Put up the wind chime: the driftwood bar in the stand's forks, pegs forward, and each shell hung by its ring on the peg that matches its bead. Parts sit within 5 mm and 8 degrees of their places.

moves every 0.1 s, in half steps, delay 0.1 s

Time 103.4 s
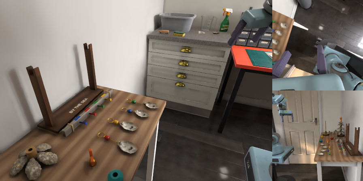C530 R591527380498590544597492522072e666481323

hold
B505500500
B518500500
B533500500
B544501500
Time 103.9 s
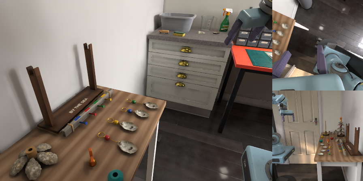C530 R584527383497590544597492522072e660481326

B546501500
B539500500
B525500500
hold
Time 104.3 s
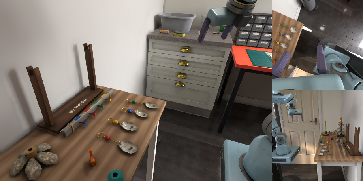C530 R568527389498590544597492522072e644481332

hold
hold
hold
hold
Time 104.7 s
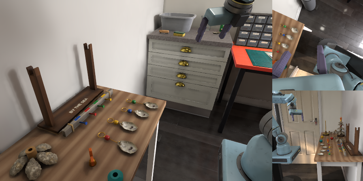C530 R569527389498590544597492522072e644481332

R496502500500506500487
R488508499498514500500
R478514499496524498500
R470516498496532498500
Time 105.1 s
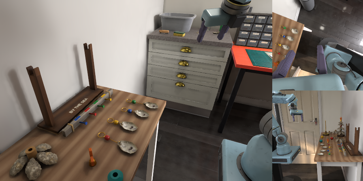C530 R566529389502590543599492513059e639479332

R466518496496536496500
R466520496496538496500
R464520496496538498500
R464520496496538498500
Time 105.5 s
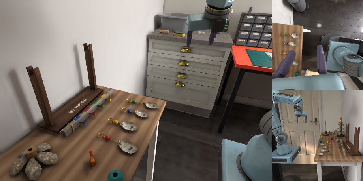C530 R559533388516591537598489485059e623475332

R466520496496538498500
R466520496494538498500
R466520496494538498500
R464520496496538496500
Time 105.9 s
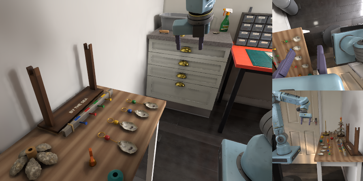C530 R551537388527592527589486458059e607474334

R464520494496538496500
R462520493496538498500
R464520496496538498500
R464520496494538498500
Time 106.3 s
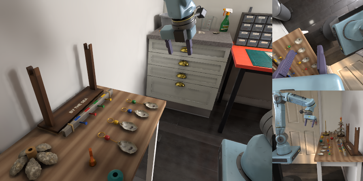C530 R543542386536592515573483434059e592475337

R464520494494538498500
R462520493496538498500
R462520493496538498500
R464518496494538498500
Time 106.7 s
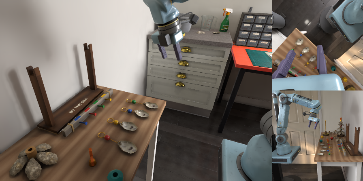C530 R535546385540592501551479417059e580477339

R462520495494540496500
R460520493496540496500
R460520493496538498500
R462518493496538498500
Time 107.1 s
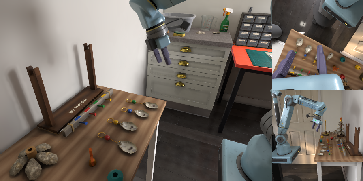C530 R527550384540591486524475406059e568482343

R462520495494538498500
R462520493494538498500
R462520495496538498500
R460518495496538498500e459522507
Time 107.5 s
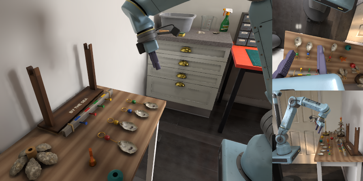C530 R518554383535589472496471404059e560486346

R460518495496538498500
R458520493494538498500
R460520495494538498500
R458520495496540496500
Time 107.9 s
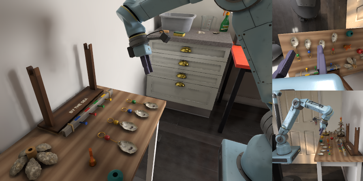C530 R510559382527587459468468411059e552491348

R460518495496538498500
R458520495494538498500
R460520497494538498500
R458518495496538498500
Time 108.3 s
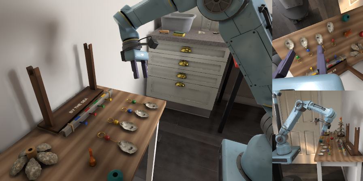C530 R501563381516585450444466425059e546495350

R458518495496540498500
R458520497496540498500e470522492
R458520497496538496500
R456520495494538496500
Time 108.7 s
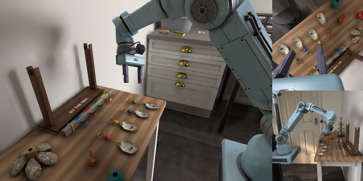C530 R492567381502583445424466445059e540500349

R456520499494540498500
R456522499496540498500
R456524499496538498500
R454526501496538498500
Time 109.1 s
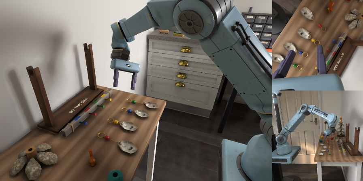C530 R482572380487581443410466471059e534505347

R450530505496538498500
R446532504496538498500
R443536506494540498500e461544481
R443540508494540498500
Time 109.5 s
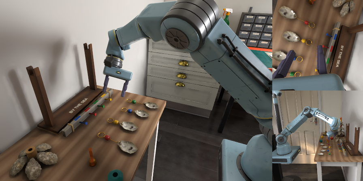C530 R471578382473580446406467500059e527513344

R439544510496538498500
R437546512496538498500
R437546512496536498500
R443544512496532498500
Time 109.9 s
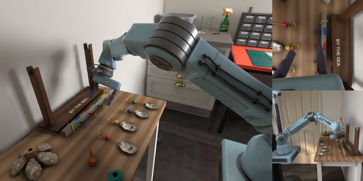C530 R457588384460579453409470527059e519524341

R459532511498522498500
R476520506500512500500
R488510503500506500500
hold
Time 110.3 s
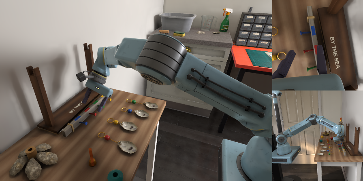C530 R451593386456578457412471537059e515531341

hold
hold
R498510504e494512498
R496522506502502502500
R493534508
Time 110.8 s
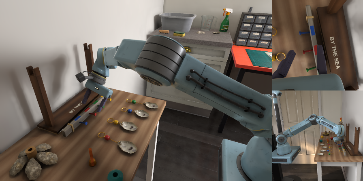C530 R450595386455579457412471538059e514533341

R494536506
R494534506
R496524502
R498512502
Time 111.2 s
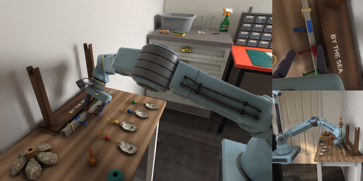C530 R449602387455578458413470538059e512537342

hold
hold
hold
R500500500500500500460
R500500500500500500460
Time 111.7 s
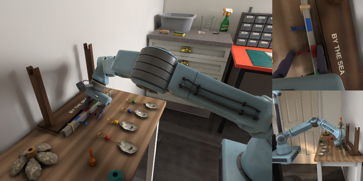C530 R449603388455578458413470538059e512537342

R500500500500500500460
R500500500500500500460
R500500500500500500490
R500500500500500500490
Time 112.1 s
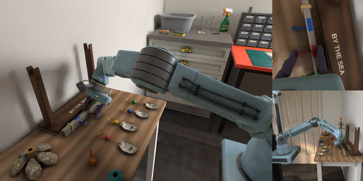C530 R449603388455578458413470538050e512537342

R500500500500500500490
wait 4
R500496500
R500488500e500492498
R500476500e500480498
R500466500e500466500
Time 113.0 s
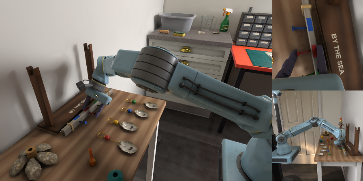C530 R449601388455578458413470538050e512535342

R502456500e500458500
R502448500e502452500
R500450500e502452500
R500456500e500456500
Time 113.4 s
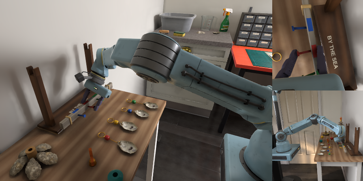C530 R449591388454578458413470538050e513525342

R500460500e500460500
R500462500e500462500
R500460500e500460500
R500462500e500462500
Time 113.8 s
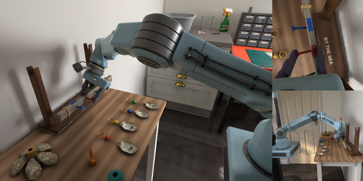C530 R449582388455578458413470538050e513517342

R500464500e500464500
R500464500e500464500
R500460500e500462500
R500462500e500462500
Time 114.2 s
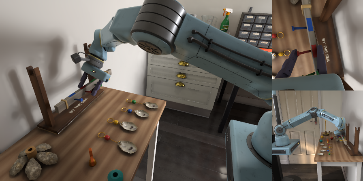C530 R449574388455578458413470538050e513509342

R500462500e500462500
R500464500e500462500
R500460500e500460500
R500462500e500460500
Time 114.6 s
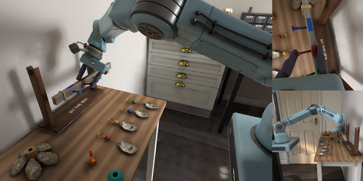C530 R449566387455578458413470538050e513500342

R500460500e500460500
R500462500e500462500
R500468500e498468500
R500480500e496476500
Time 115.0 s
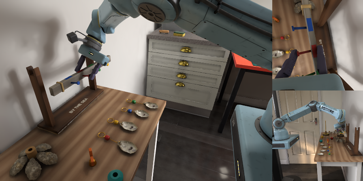C530 R449558388455578458413470538050e513492342

hold
hold
hold
hold
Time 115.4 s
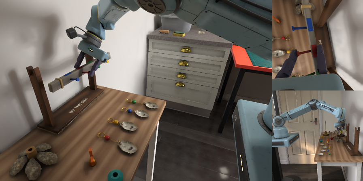C530 R449556387455578458413470538050e512491342

hold
R500486500
R500470502
R496446502500498500500
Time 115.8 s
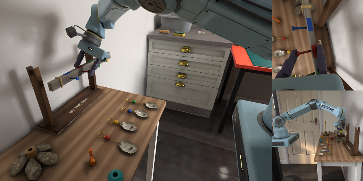C530 R449553388455578458413470538050e513489342

R488428505500496500500
R467426512500494500500
R447436518502492500500
R438464522
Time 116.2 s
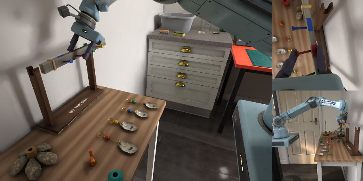C530 R442539390457579456411470534050e515487349

R438484522500498502500
R447496518
R459502515
R478502506
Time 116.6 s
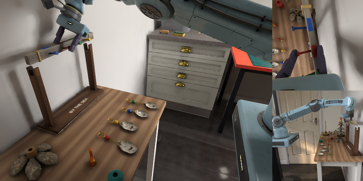C530 R431537394457579456411470533050e514498362

R492502501
hold
hold
R498508500
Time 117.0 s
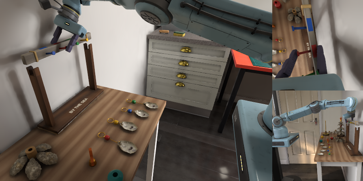C530 R430537394457579456411469533050e514500364

R498516500
R498524500498500502500
R498526498
R498526500
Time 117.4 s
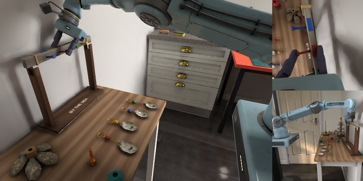C530 R429542394456578455411469533050e514501363

R500526500e493516491
R500526502502500500500
R498522500
hold
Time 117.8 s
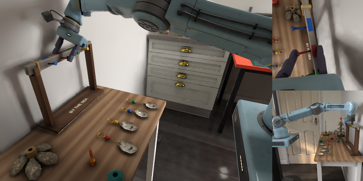C530 R430546394456578455411469533050e512504362

R498506500
hold
hold
R498500500500500500510
R498500500500500500508
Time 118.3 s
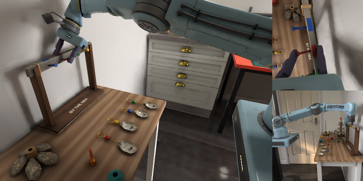C530 R430547394456578455411469533050e512504362

hold
hold
hold
hold
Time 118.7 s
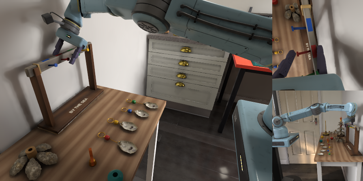C530 R429547394456578455411469533058e512504362

R502488500
R506476498500504500500
R516464495498508500500
R529458488496514498500
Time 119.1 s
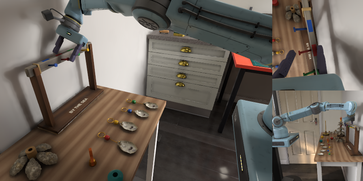C530 R431543394455578456412469536058e513500359

R543470485496520498500
R553490482496522498500
R561502480496524496500e509446422
R567508483494530496500e511454423
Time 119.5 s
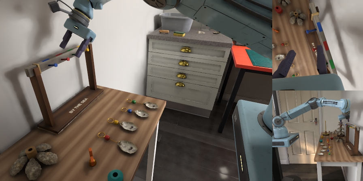C530 R442539390450577462419472551058e514486343

R571516487494534496500
R570530497492536493500
R561540510492536493500
R553552522494534494500
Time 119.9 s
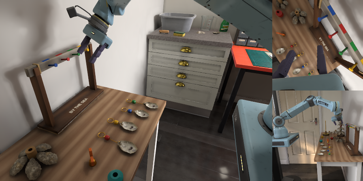C530 R456544389443577472434478572058e516480332

R550558527494536494500e489522483
R550560529492536495500e485530489
R548558527492534495500e485532491
R550560529494536496500
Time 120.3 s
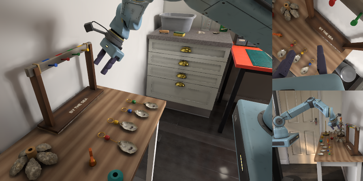C530 R467557395440578483455484588058e514486329

R550560529494536496500
R550560529492536493500
R552558532492536493500
R552560530494536496500
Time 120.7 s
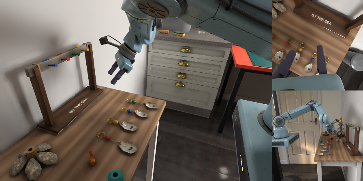C530 R478570401440580495479490597058e511493329

R552560530494536496500e484550503
R550560529494536496500e484554505
R550558529494536496500e485550507
R552558528492536495500e487550511
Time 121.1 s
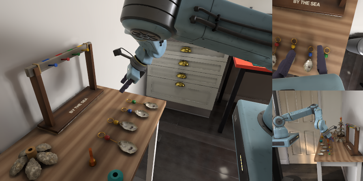C530 R490583407442581508506495600058e507504331

R552558528492536495500
R544552525494532496500
R537542521496526496500
R525528514498516498500
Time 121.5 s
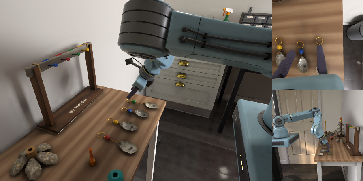C530 R499594412448584517529499596058e505514334

R516516507498510498500
hold
R500502500
hold
R500500500
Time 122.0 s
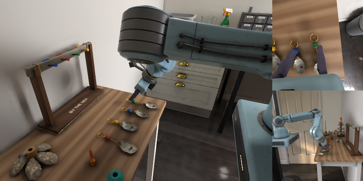C530 R501596413449584519534499594058e505515334

R500502500500500500472
R498510500
R496522502
R496532502
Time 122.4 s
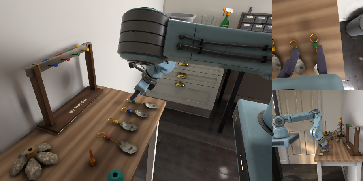C530 R501598413450584519534499594034e505517335

R494536504e498538504
R494536502
R494532500
R496524500
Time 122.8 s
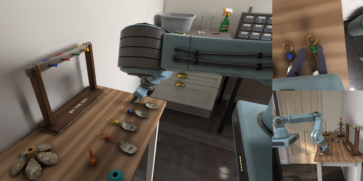C530 R500606414450584519534499594030e504524335

R496516500
hold
hold
hold
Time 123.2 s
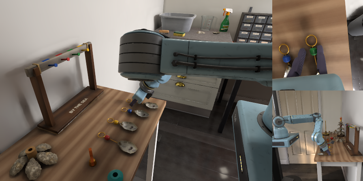C530 R499608414449584519534499594030e504526335

R500500498500498500470
hold
hold
hold
hold
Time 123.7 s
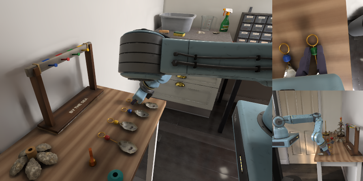C530 R499608414449584518533499594016e504526335

hold
R500496502
R500486502502500504500
R496470500505502512500
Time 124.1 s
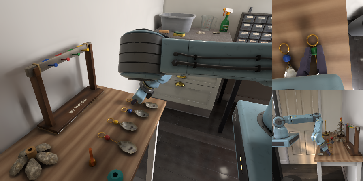C530 R499607414449584518533499594015e504525335

R486454497508500523500e501484490
R472446496510500529500e501486486
R460448493512500535500
R455452491514500537500
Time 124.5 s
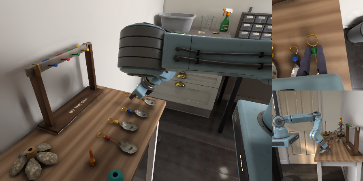C530 R495597413435572524533499594015e504522332

R453452491514500537500
R455452489514500537500
R455450489514500537500e500506474
R455450489512500537500e500510474
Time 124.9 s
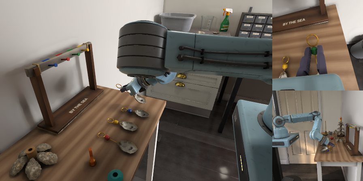C530 R485587411418549530534498594015e505521327

R455452489512500537500e501514480
R455454491514500537500
R455450489514500537500
R457450489514500537500
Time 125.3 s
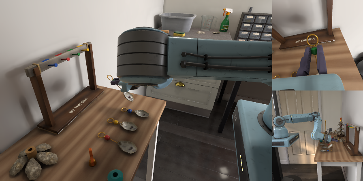C530 R475576409408522533534499594015e505523323

R457450487514500537500e500494494
R457452487514500537500e501478512
R459450489514500537500e501470522
R459450489512500537500e502470532
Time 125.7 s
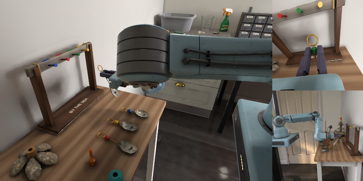C530 R465566406406492534535498594015e505519325

R459450487512500537500e502470534
R458458493514500537500e500488534
R454466499514498535500e499500542
R458478503510498531500e499510544
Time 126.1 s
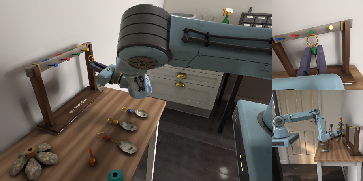C530 R456555405413464532535498594015e505515333

R470486506507500520500e500510532
R484494505505500512500e501508522
Re499508508
R498500502
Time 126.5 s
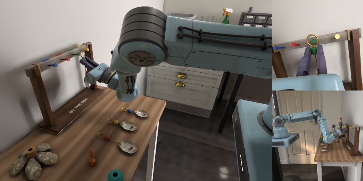C530 R450553406419450530535499594015e505517338

hold
hold
R492502501
R482502503500500498500e503490520
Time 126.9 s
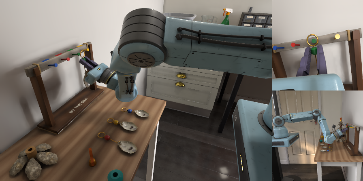C530 R450553406418450529535499594015e505518338

R478504506e504488530
R475504508e505488538
R475508508e506492534
R479508509500500498500e504498530
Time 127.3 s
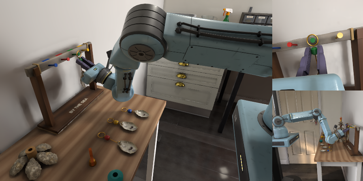C530 R445554407418451530535498594015e506515345

R486512505e504498522
R492512503498500496500e503498516
Re501498510
hold
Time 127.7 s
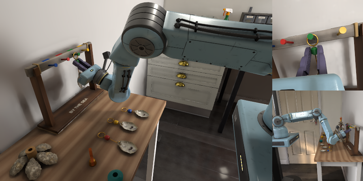C530 R442556408417452530535498594015e507515349

R500500500
hold
R500500500500500500514
hold
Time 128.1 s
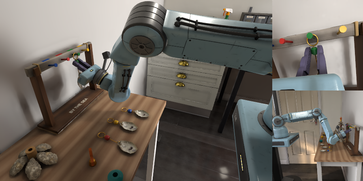C530 R442556408417453530535498594019e507515349

hold
hold
hold
hold
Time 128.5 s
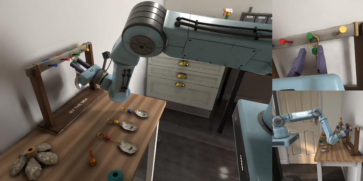C530 R442556408417453530535498594030e507515349

hold
hold
hold
hold
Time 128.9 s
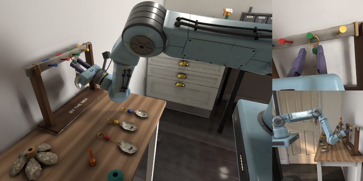C530 R442556408417453530535498594030e507515349

R508500501
R518502501498500496500e503486508
R530508494495500488500e509462515
R543512489493500480500e511450513
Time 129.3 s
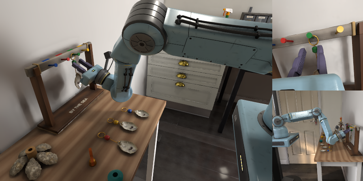C530 R446557408415457531535498594030e508511350

R545522485492498471500e515442513
R543532489488500467500
R541536493488500465500
R541538491488500465500
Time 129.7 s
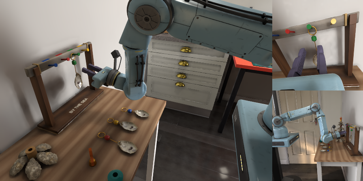C530 R455563405408479533534498594030e511500353

R541538493488500465500
R539538493488500465500
R539538491486498465500
R541538491486498465500
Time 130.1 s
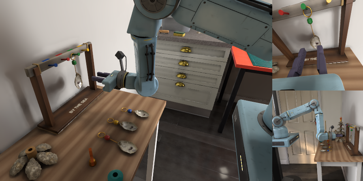C530 R464572403406507533533498594030e514492355

R541538493488500465500
R541538493488500465500e510474499
R541538491488500465500e507478488
R541536491488500465500e507482488
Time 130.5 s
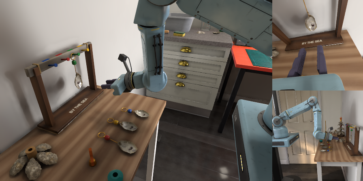C530 R473580401411534532533498594030e516487355

R543536491488500465500e510478497
R545538493488500465500
R545538491488500465500
R545536491488500465500
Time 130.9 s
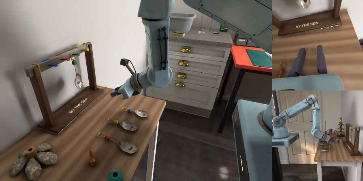C530 R483588399423558527532498595030e518483355

R545536491486500465500
R545536491486500465500
R543534491488500467500
R539530491490500469500
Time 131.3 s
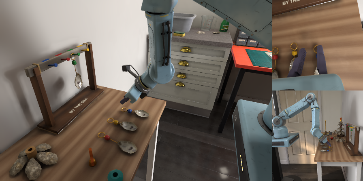C530 R492596397440577521532499595030e521480357

R528522494494500476500
R516514495495500486500
R508506497
hold
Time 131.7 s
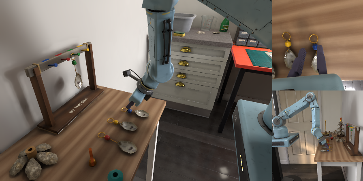C530 R497599396450585518532499595030e522479358

hold
hold
R498510502
R496520502500500498500
R496532502
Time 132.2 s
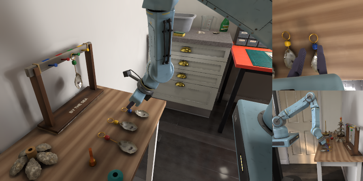C530 R497600396450585518532499595030e521481359

R496538500
R494532500
R494522500
R498512498
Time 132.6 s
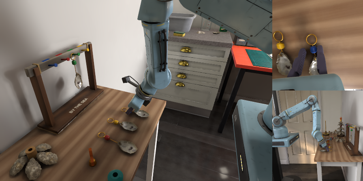C530 R495607397451585518532499595030e517487359

hold
hold
hold
R500500500500500500470
hold
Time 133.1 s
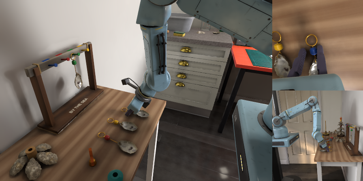C530 R495608396451585518532499595030e517488359

hold
hold
hold
hold
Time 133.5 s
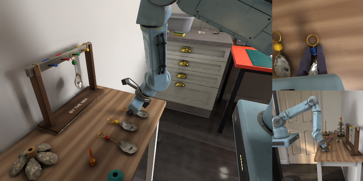C530 R495608396451585518532499595016e517488359

R500494502500500502500
R500482502502500506500
R492468499505500514500
R480454493508500523500
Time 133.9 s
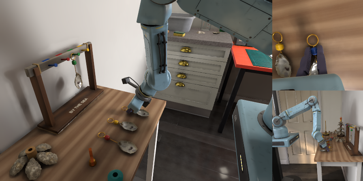C530 R495606396448583518532499595016e518486358

R467446488512500531500
R457448483512500535500
R447450480514502537500
R445450480514502537500
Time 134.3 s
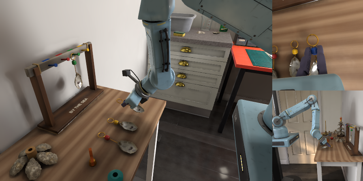C530 R487595394431568525533499595015e517484350

R445450478514500537500
R447452478513500539500
R447452476513500539500
R447452476512500537500
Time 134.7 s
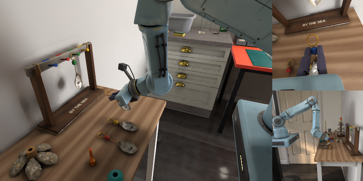C530 R476584389415543531534498594016e514486342

R447450478512500537500
R449450479514500537500
R449450477514500537500
R451450477513502539500
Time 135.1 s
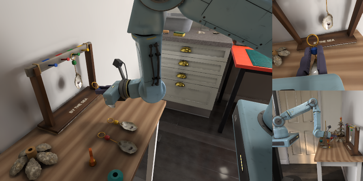C530 R464573385407515534534498594016e512490334

R451450477513502539500
R450450475514500537500e493520485
R449450477514500537500e494518506
R453452481512500537500e495514518
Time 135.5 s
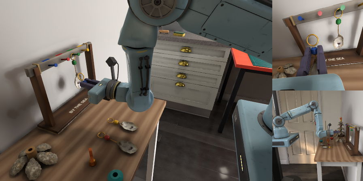C530 R453562379407486535535498594016e510495331

R451458485512500537500e491528519
R452468495512500535500e489538519
R458478499510500529500e489540517
R472490504507500519500e491532515
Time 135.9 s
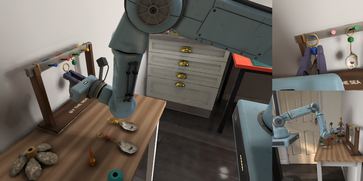C530 R443554377415459532536499593016e508501335

R484496503505500510500e495520512
R494500502502500504500
hold
hold
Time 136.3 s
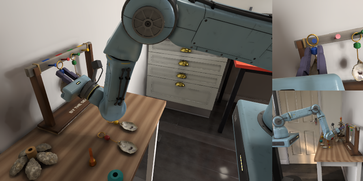C530 R439553378418452531536499593015e508504337

hold
R494502506502500498500
R485502509e501502522
R479504511502500498500e500506532
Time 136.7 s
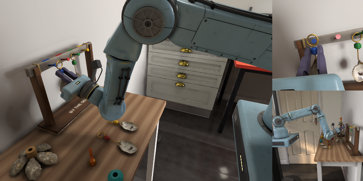C530 R438553379418452531536498593016e508504339

R475506508e500510530
R481510507e500512526
R490512503500500498500e501510522
R498510500e501506518
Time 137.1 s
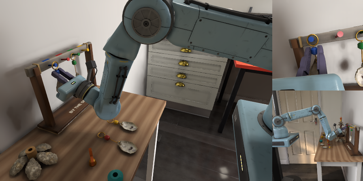C530 R434555380417453531536497593015e508506345

R502510500500500498500e501502512
Re501500508
R502502500
hold
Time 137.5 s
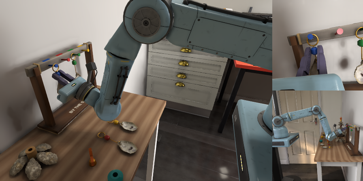C530 R435556380417454531536497593015e508507347

hold
hold
R500500500500500500514
hold
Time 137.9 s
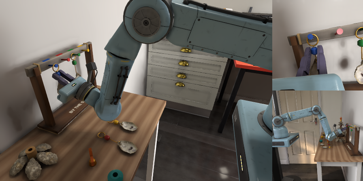C530 R435556380417454531536497593016e508507347

hold
hold
hold
hold
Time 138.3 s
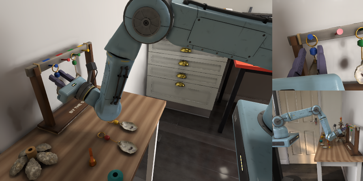C530 R435556380417454531536497593030e508507347

hold
hold
R508502501498500498500
R520504499496500494500e507480515
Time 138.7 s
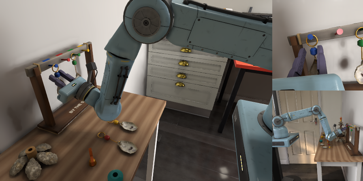C530 R435557380417454531536497593030e508506347

R537508492493500485500e512464523
R547516489492502475500
R547526489490502469500
R542534495486500465500
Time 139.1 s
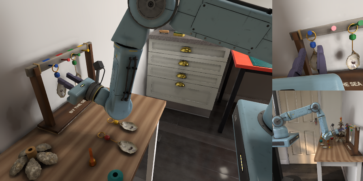C530 R444560378411470534536497593030e511497350

R540540503484500463500
R538540503486500463500
R538542501486502465500
R538540501484502465500
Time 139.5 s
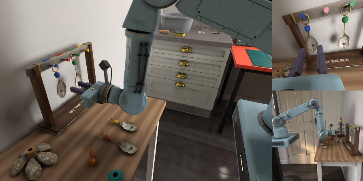C530 R453569378407499536536498593030e516489357

R540542501484502463500
R540540501486500463500
R538540501486500463500
R538540501486500465500e514474499
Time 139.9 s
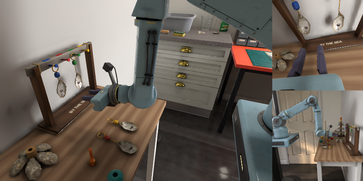C530 R461578378411528536537498593030e521483363

R534536498488500469500e492480437
R526528498490500475500e479486398
R522520499491502479500e486490417
R528524502492502477500e495492454
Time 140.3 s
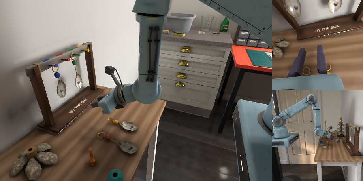C530 R468584378418547533537499593030e518480348

R536532500488502471500e503488482
R540536499486502465500e508486499
R542538499486502463500e508488499
R542538499486500465500e502494494
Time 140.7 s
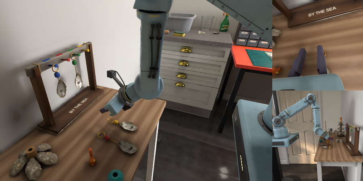C530 R476592378432568528538499593030e519477346

R542540499486500465500e500498496
R536532500488502469500e500500502
R526522500492502477500e502500504
R516512499495500488500e502500504
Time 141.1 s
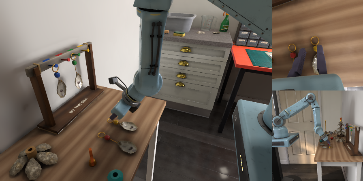C530 R484598378449583522538499592030e519477346

hold
hold
hold
R498508500
R496520502e487520491
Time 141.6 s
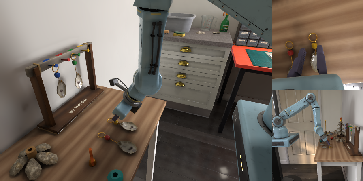C530 R485599378451585521538499592030e519478346

R492532501498500498500e477534482
R490538501e475542480
R492534499e479536483
R496522498e487526485
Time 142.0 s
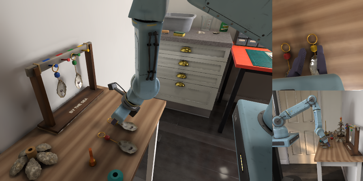C530 R483606378452585520538500592030e514486342

R498510500
hold
hold
hold
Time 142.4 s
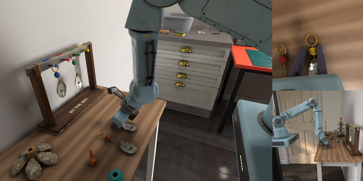C530 R483608378452585520538500592030e514487341

R500500500500500500470
hold
hold
hold
hold
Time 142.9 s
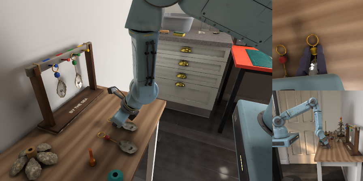C530 R483608378452585520538500592016e514487341

hold
R500494500502500502500
R500482500504500506500
R496468504505500514500e500492466
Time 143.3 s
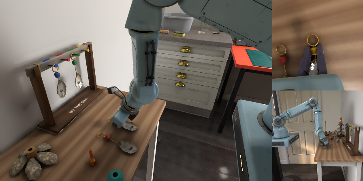C530 R483607378451584521538499592016e514487340

R489454513508500523500e501492462
R482448523512500531500e500496474
R479446537514500535500e499504490
R477450543514500537500
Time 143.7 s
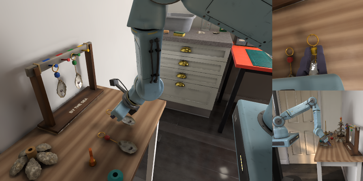C530 R480597381436572527538500592016e514486335

R473452544514500537500
R475454542516500537500
R475452542516500537500
R475450542516498537500e492520524
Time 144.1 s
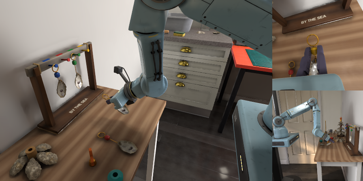C530 R475587391419549533538500592016e512490336

R477452543514498537500e494520530
R477452543514500537500
R477452541514500537500
R477450541516500537500
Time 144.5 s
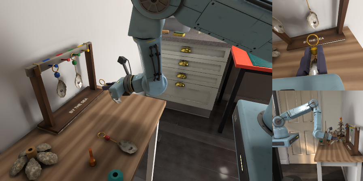C530 R470576400409522537537500593016e511495342

R479452541516500537500
R479452539514500537500
R481452541514498537500
R481450541514498537500
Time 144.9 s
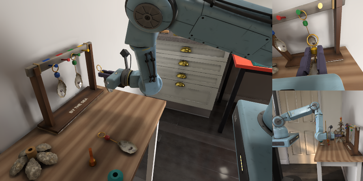C530 R465565409407492537537500593016e509502345

R479452539514500537500e496532528
R474460534514500535500e501526542
R468468532514500535500e503530548
R470480524512500529500e503530542
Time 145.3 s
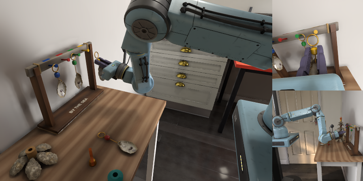C530 R460556417413464534536500593016e509508353

R475490512509500519500e504520532
R485496507503500510500
hold
hold
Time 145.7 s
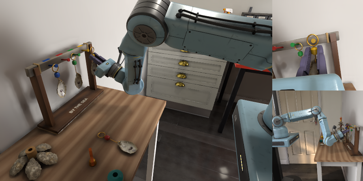C530 R456554420419451532536500593016e509512358

hold
R492502501502502498500
R484502503504504496500e505494514
R478504504504504496500e510492529
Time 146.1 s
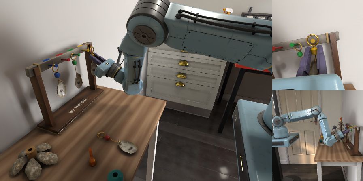C530 R454554420418452532537498593016e510511359

R476504506e512494535
R475506508500500498500e512498535
R479508509500500496500e510498527
R485510507
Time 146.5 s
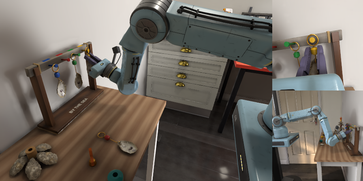C530 R449555422418453533539496592016e512511366

R492510503500500498500
R496508502
hold
R500500500
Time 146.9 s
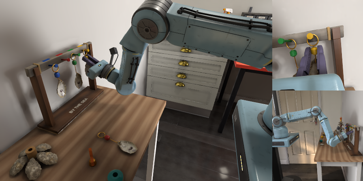C530 R448557423418454533539496592016e512512367

hold
R500500500500500500514
hold
hold
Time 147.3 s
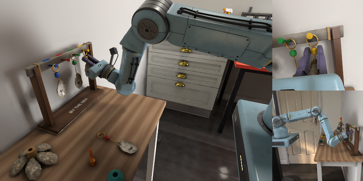C530 R448557423418454533539496592028e512512367

hold
hold
hold
R508500501498500498500
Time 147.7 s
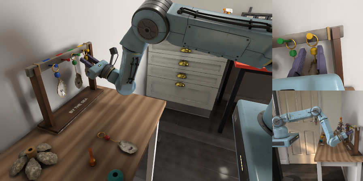C530 R448557423418454533539496592030e512512367

R518502499496500494500
R531506492495500488500
R539514481491502481500
R538522465488502475500
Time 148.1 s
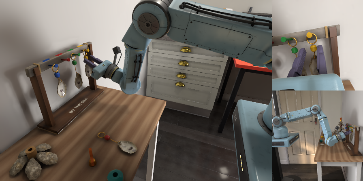C530 R454558421414463535539496592030e513506366

R529532454484502469500
R522536447484502467500
R520538445484504467500
R520538443484504467500e508458474
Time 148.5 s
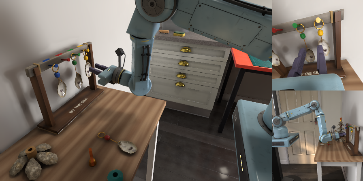C530 R459566410409488540540498591030e515495362

R520538441484502467500
R520538441484502467500
R520538445484504467500
R520538443484504467500
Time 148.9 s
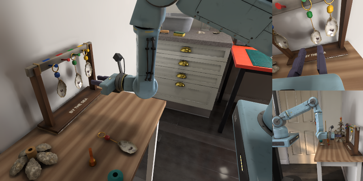C530 R464574398410515542542499591030e517487357

R520536445484502469500
R515528459488502475500
R510518475491502483500e503486484
R507514478493500487500e493496457
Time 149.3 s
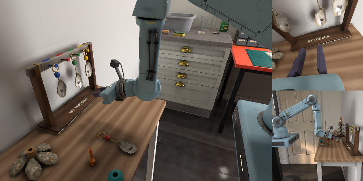C530 R467580388416535541544500590030e518482353

R509516479495500490500e483504425
R509518479495500488500e475520390
R507516478493502485500e477528368
R513520463491502479500e490518379
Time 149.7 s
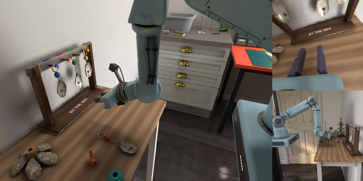C530 R469584384419545539544500590030e514485332

R520528447488504473500e504506406
R524536443484504469500e511494431
R524536441484504467500e512492441
R524536441484502467500e512492449
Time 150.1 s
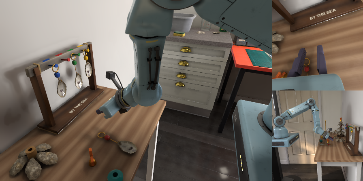C530 R473590372432565535546500589030e515485315

R524538440484502467500e511494459
R524536445484504469500e510492475
R521528453486504473500e509490487
R514518465491502479500e506492494
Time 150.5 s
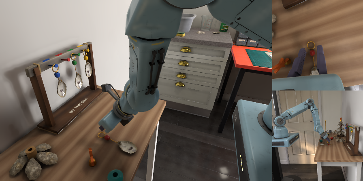C530 R478598360449582528548500588030e517484309

R508512476495500488500e502494498
Re500498502
hold
hold
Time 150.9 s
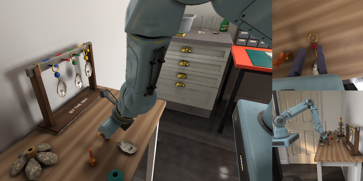C530 R479599357454585526548499588030e517484309

R500500500
R500508500
R498520502e491524489
R494530502e487540481
R492536501e485548479
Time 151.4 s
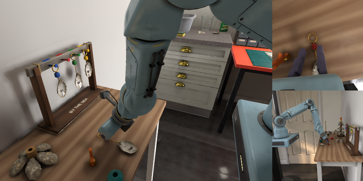C530 R479602358454585526548499588030e516488307

R492532501e487542481
R496522500e493530485
R498510498e497516492
Re500504496
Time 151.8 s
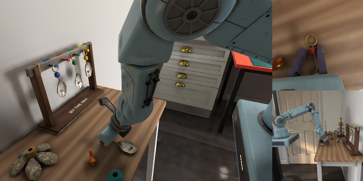C530 R477608358454585526548499588030e514495304

hold
hold
R500500502500500500470
hold
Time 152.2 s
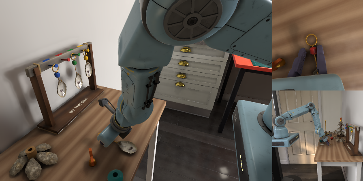C530 R477608358454585526548499588030e514495304

R500500500
hold
hold
hold
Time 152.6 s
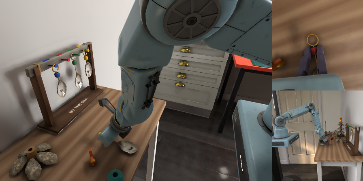C530 R477608358454585526548499588016e514495304

R500498500
R500490500502500504500e503502486
R498480502503498508500e508504470
R494464506505496514500e513508453
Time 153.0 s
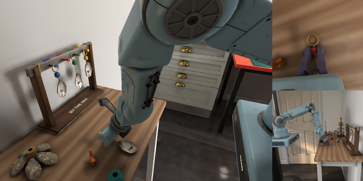C530 R477606358452584527548500588016e515495301

R487452511508496523500e513514453
R479448521512494531500
R474454528514492533500
R470456532512490533500
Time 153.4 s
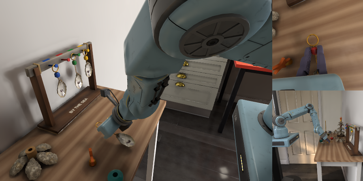C530 R474597361437572530544502590016e516499293

R470454532512488533500
R472456532512490535500
R472456532514492535500
R472454532514492535500
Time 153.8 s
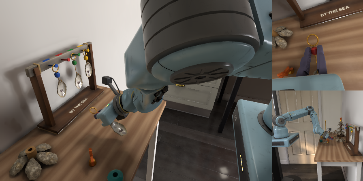C530 R468587368419551530537503593016e514507292

R472454530514494535500e487536513
R474456530514496535500e487536515
R476458530514498533500e489530517
R476456530514498533500e482480563
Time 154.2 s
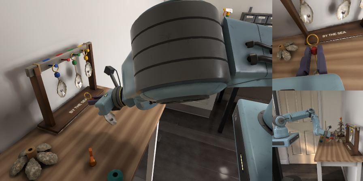C530 R462577375408525530532502595016e512514295

R476456530512500535500e479438603
R476452530512504535500e485444605
R476454528514504535500e490470586
R478454529514504535500e492490566
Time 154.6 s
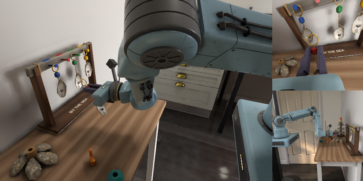C530 R457567381406498533533500594016e508504315

R478456531512504535500e492502554
R478460527512504535500e491516545
R476462526514502535500e491522541
R470470526514502531500e491530538
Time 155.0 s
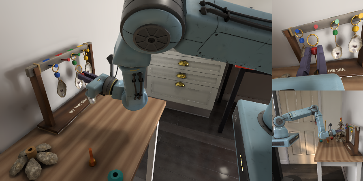C530 R452558387411471534536500593016e507506326

R466478522512500529500e492536536
R473488514508500523500e494530528
R483494507505500512500e497518520
R492498501502500506500
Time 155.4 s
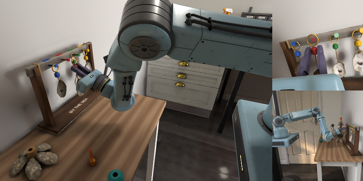C530 R446554392418452532536499593016e506512332

hold
hold
hold
R492502503502498498500
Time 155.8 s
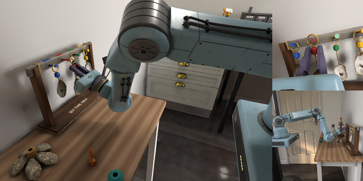C530 R445554392419450531536500593016e506512333

R484502505504498498500e501500522
R477504508504498498500e502496534
R475502508e504492536
R475506508500500498500e504496536
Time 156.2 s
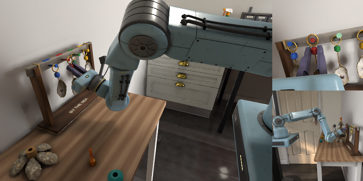C530 R441554393418451529535497594015e506512339

R479508509e504498532
R485510507500500498500e502502524
R490510503500498496500e502500522
Re501500512
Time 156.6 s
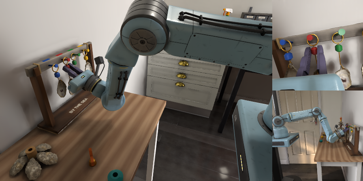C530 R437557395417452529535496594016e507512345

R500502502
hold
R500500500
R500500500498502500514
hold
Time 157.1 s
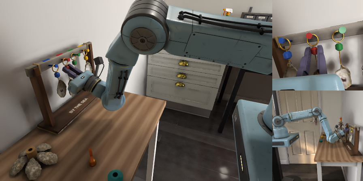C530 R437557395417453529535496594016e507512345

R500500500500500500500
hold
hold
hold
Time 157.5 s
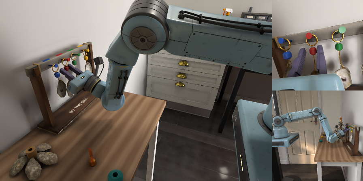C530 R437557395417453530535497594030e507512345

hold
hold
hold
R510500501
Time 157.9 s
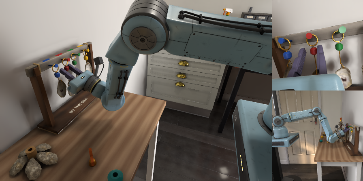C530 R437557395417453529535497594030e507512345

R520498499e502490500
R534498494e504484504
R542500495e504484506
R539502513500500502500e505490520
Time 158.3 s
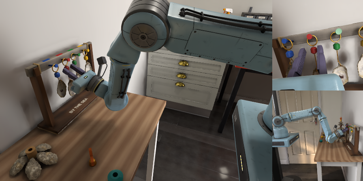C530 R443557394417453529535497594030e507509346

R528500536500500504500
R522502556498500504500
R518502557498500504500
R499502548
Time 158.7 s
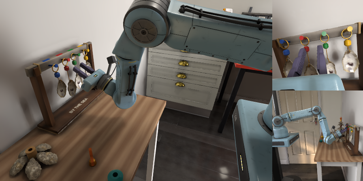C530 R449557402418451530535498594030e508510353

R476502532
R460502521e509508539
R457500517e511510547
R463500512
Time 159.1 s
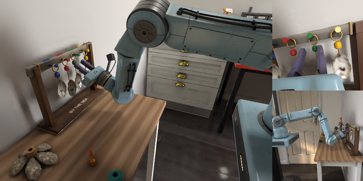C530 R444557409419451530535499594030e510512362

R474500506
R486500501
hold
hold
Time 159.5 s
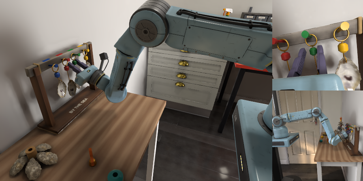C530 R439557411418451530535499594030e511513364

hold
R500500500500500500470
hold
hold
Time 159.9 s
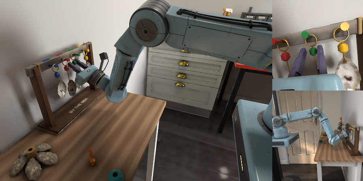C530 R439557411418451530535499594019e511513364

hold
hold
hold
hold
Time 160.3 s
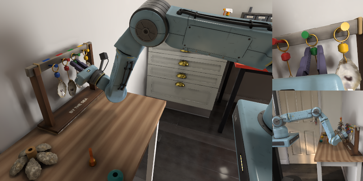C530 R439557410418451530535499594016e511513364

R504498496
R511496491498502502500
R515496491
R512500495
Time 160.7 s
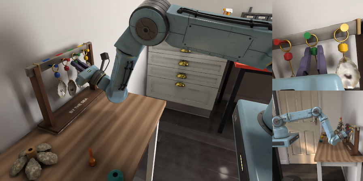C530 R441557409419450531536500593016e511512363

R508500499
hold
hold
hold
R500500500500500500514
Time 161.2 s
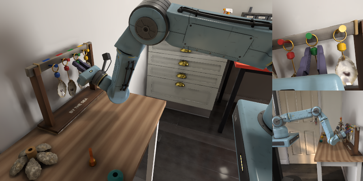C530 R442557409419450531536500593016e511511362

hold
hold
hold
hold
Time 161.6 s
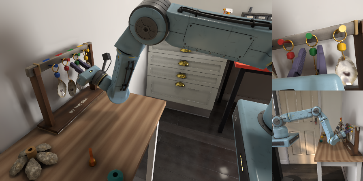C530 R442557409419450531536500593030e511511362

hold
hold
R512500501
R524500498
R539500491
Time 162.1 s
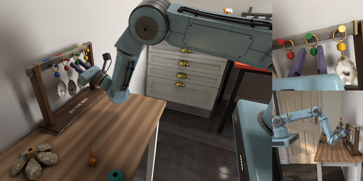C530 R444557409419450531536500593030e511511361

R547500481
R538498473
R521498461
R496500442
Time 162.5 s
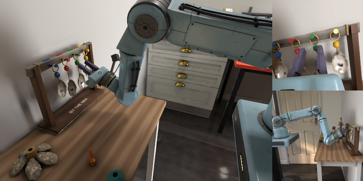C530 R452557404419450531536500593030e509508355

R477500424502500500500
R468500414e492494443
R468500416e494494445
R469500426500498500500
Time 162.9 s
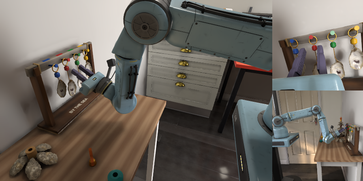C530 R447557388419450531536499593030e507507344

R471500450e499498488
R463502479e502502522
R456500501e503506538
R459500511e503510538
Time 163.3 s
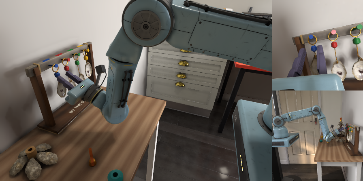C530 R439557379419450530535499594030e508508346

R471500508e502510528
R486502505
R496500502
hold
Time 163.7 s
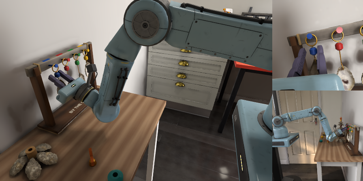C530 R434557381419450530535499594030e508509350

hold
R500500500500500500470
hold
hold
hold
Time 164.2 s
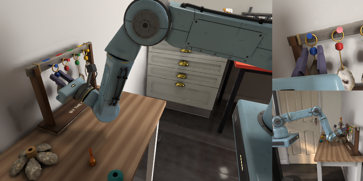C530 R434557380419450530535499594017e508509350

hold
hold
hold
R494498500
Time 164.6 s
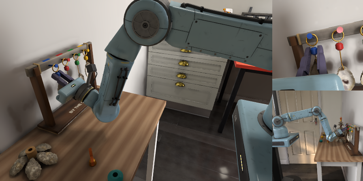C530 R434557380419450530535499594016e508509350

R490498499
R488500503
R490504505500500498500
hold
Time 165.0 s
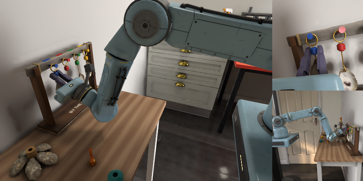C530 R432557381419450530535499594015e508510351

R498500500
hold
hold
R500500500500500500514
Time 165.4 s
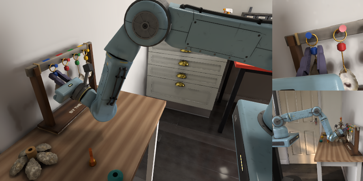C530 R431557381418451530535499594015e508510351

hold
hold
hold
hold
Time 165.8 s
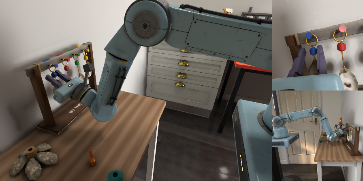C530 R431557381418451530535499594030e508510351

hold
R510500501
R522502499498500498500
R541504491496500494500
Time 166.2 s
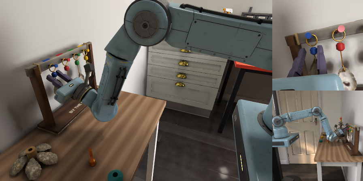C530 R434557381418452530535499594030e508509351

R557506482497500490500
R570506475493500481500
R572504473490500473500
R566502474490500471500
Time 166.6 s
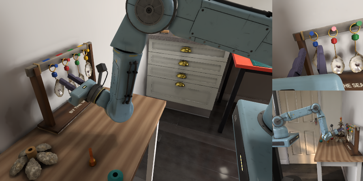C530 R447558376412465532535499594030e510498347

R556502480492500473500
R539500487493502481500
R525500492495502490500
R510502495498500494500
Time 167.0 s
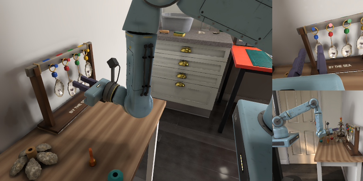C530 R456559373409479535535499593030e514489348

hold
R500500500500500500500
hold
hold
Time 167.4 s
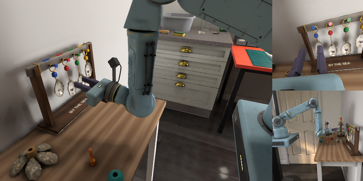C530 R457559372408480534535499594030e514488348

hold
hold
hold
hold
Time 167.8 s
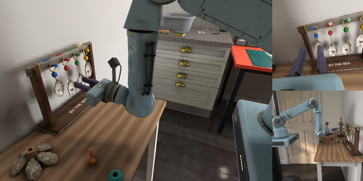C530 R457559372408480534535499594030e514488348

hold
hold
hold
hold
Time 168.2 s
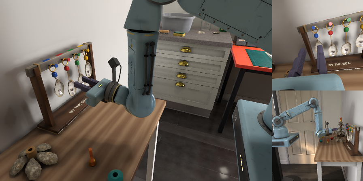C530 R457559372408480534535499594030e514488348

done
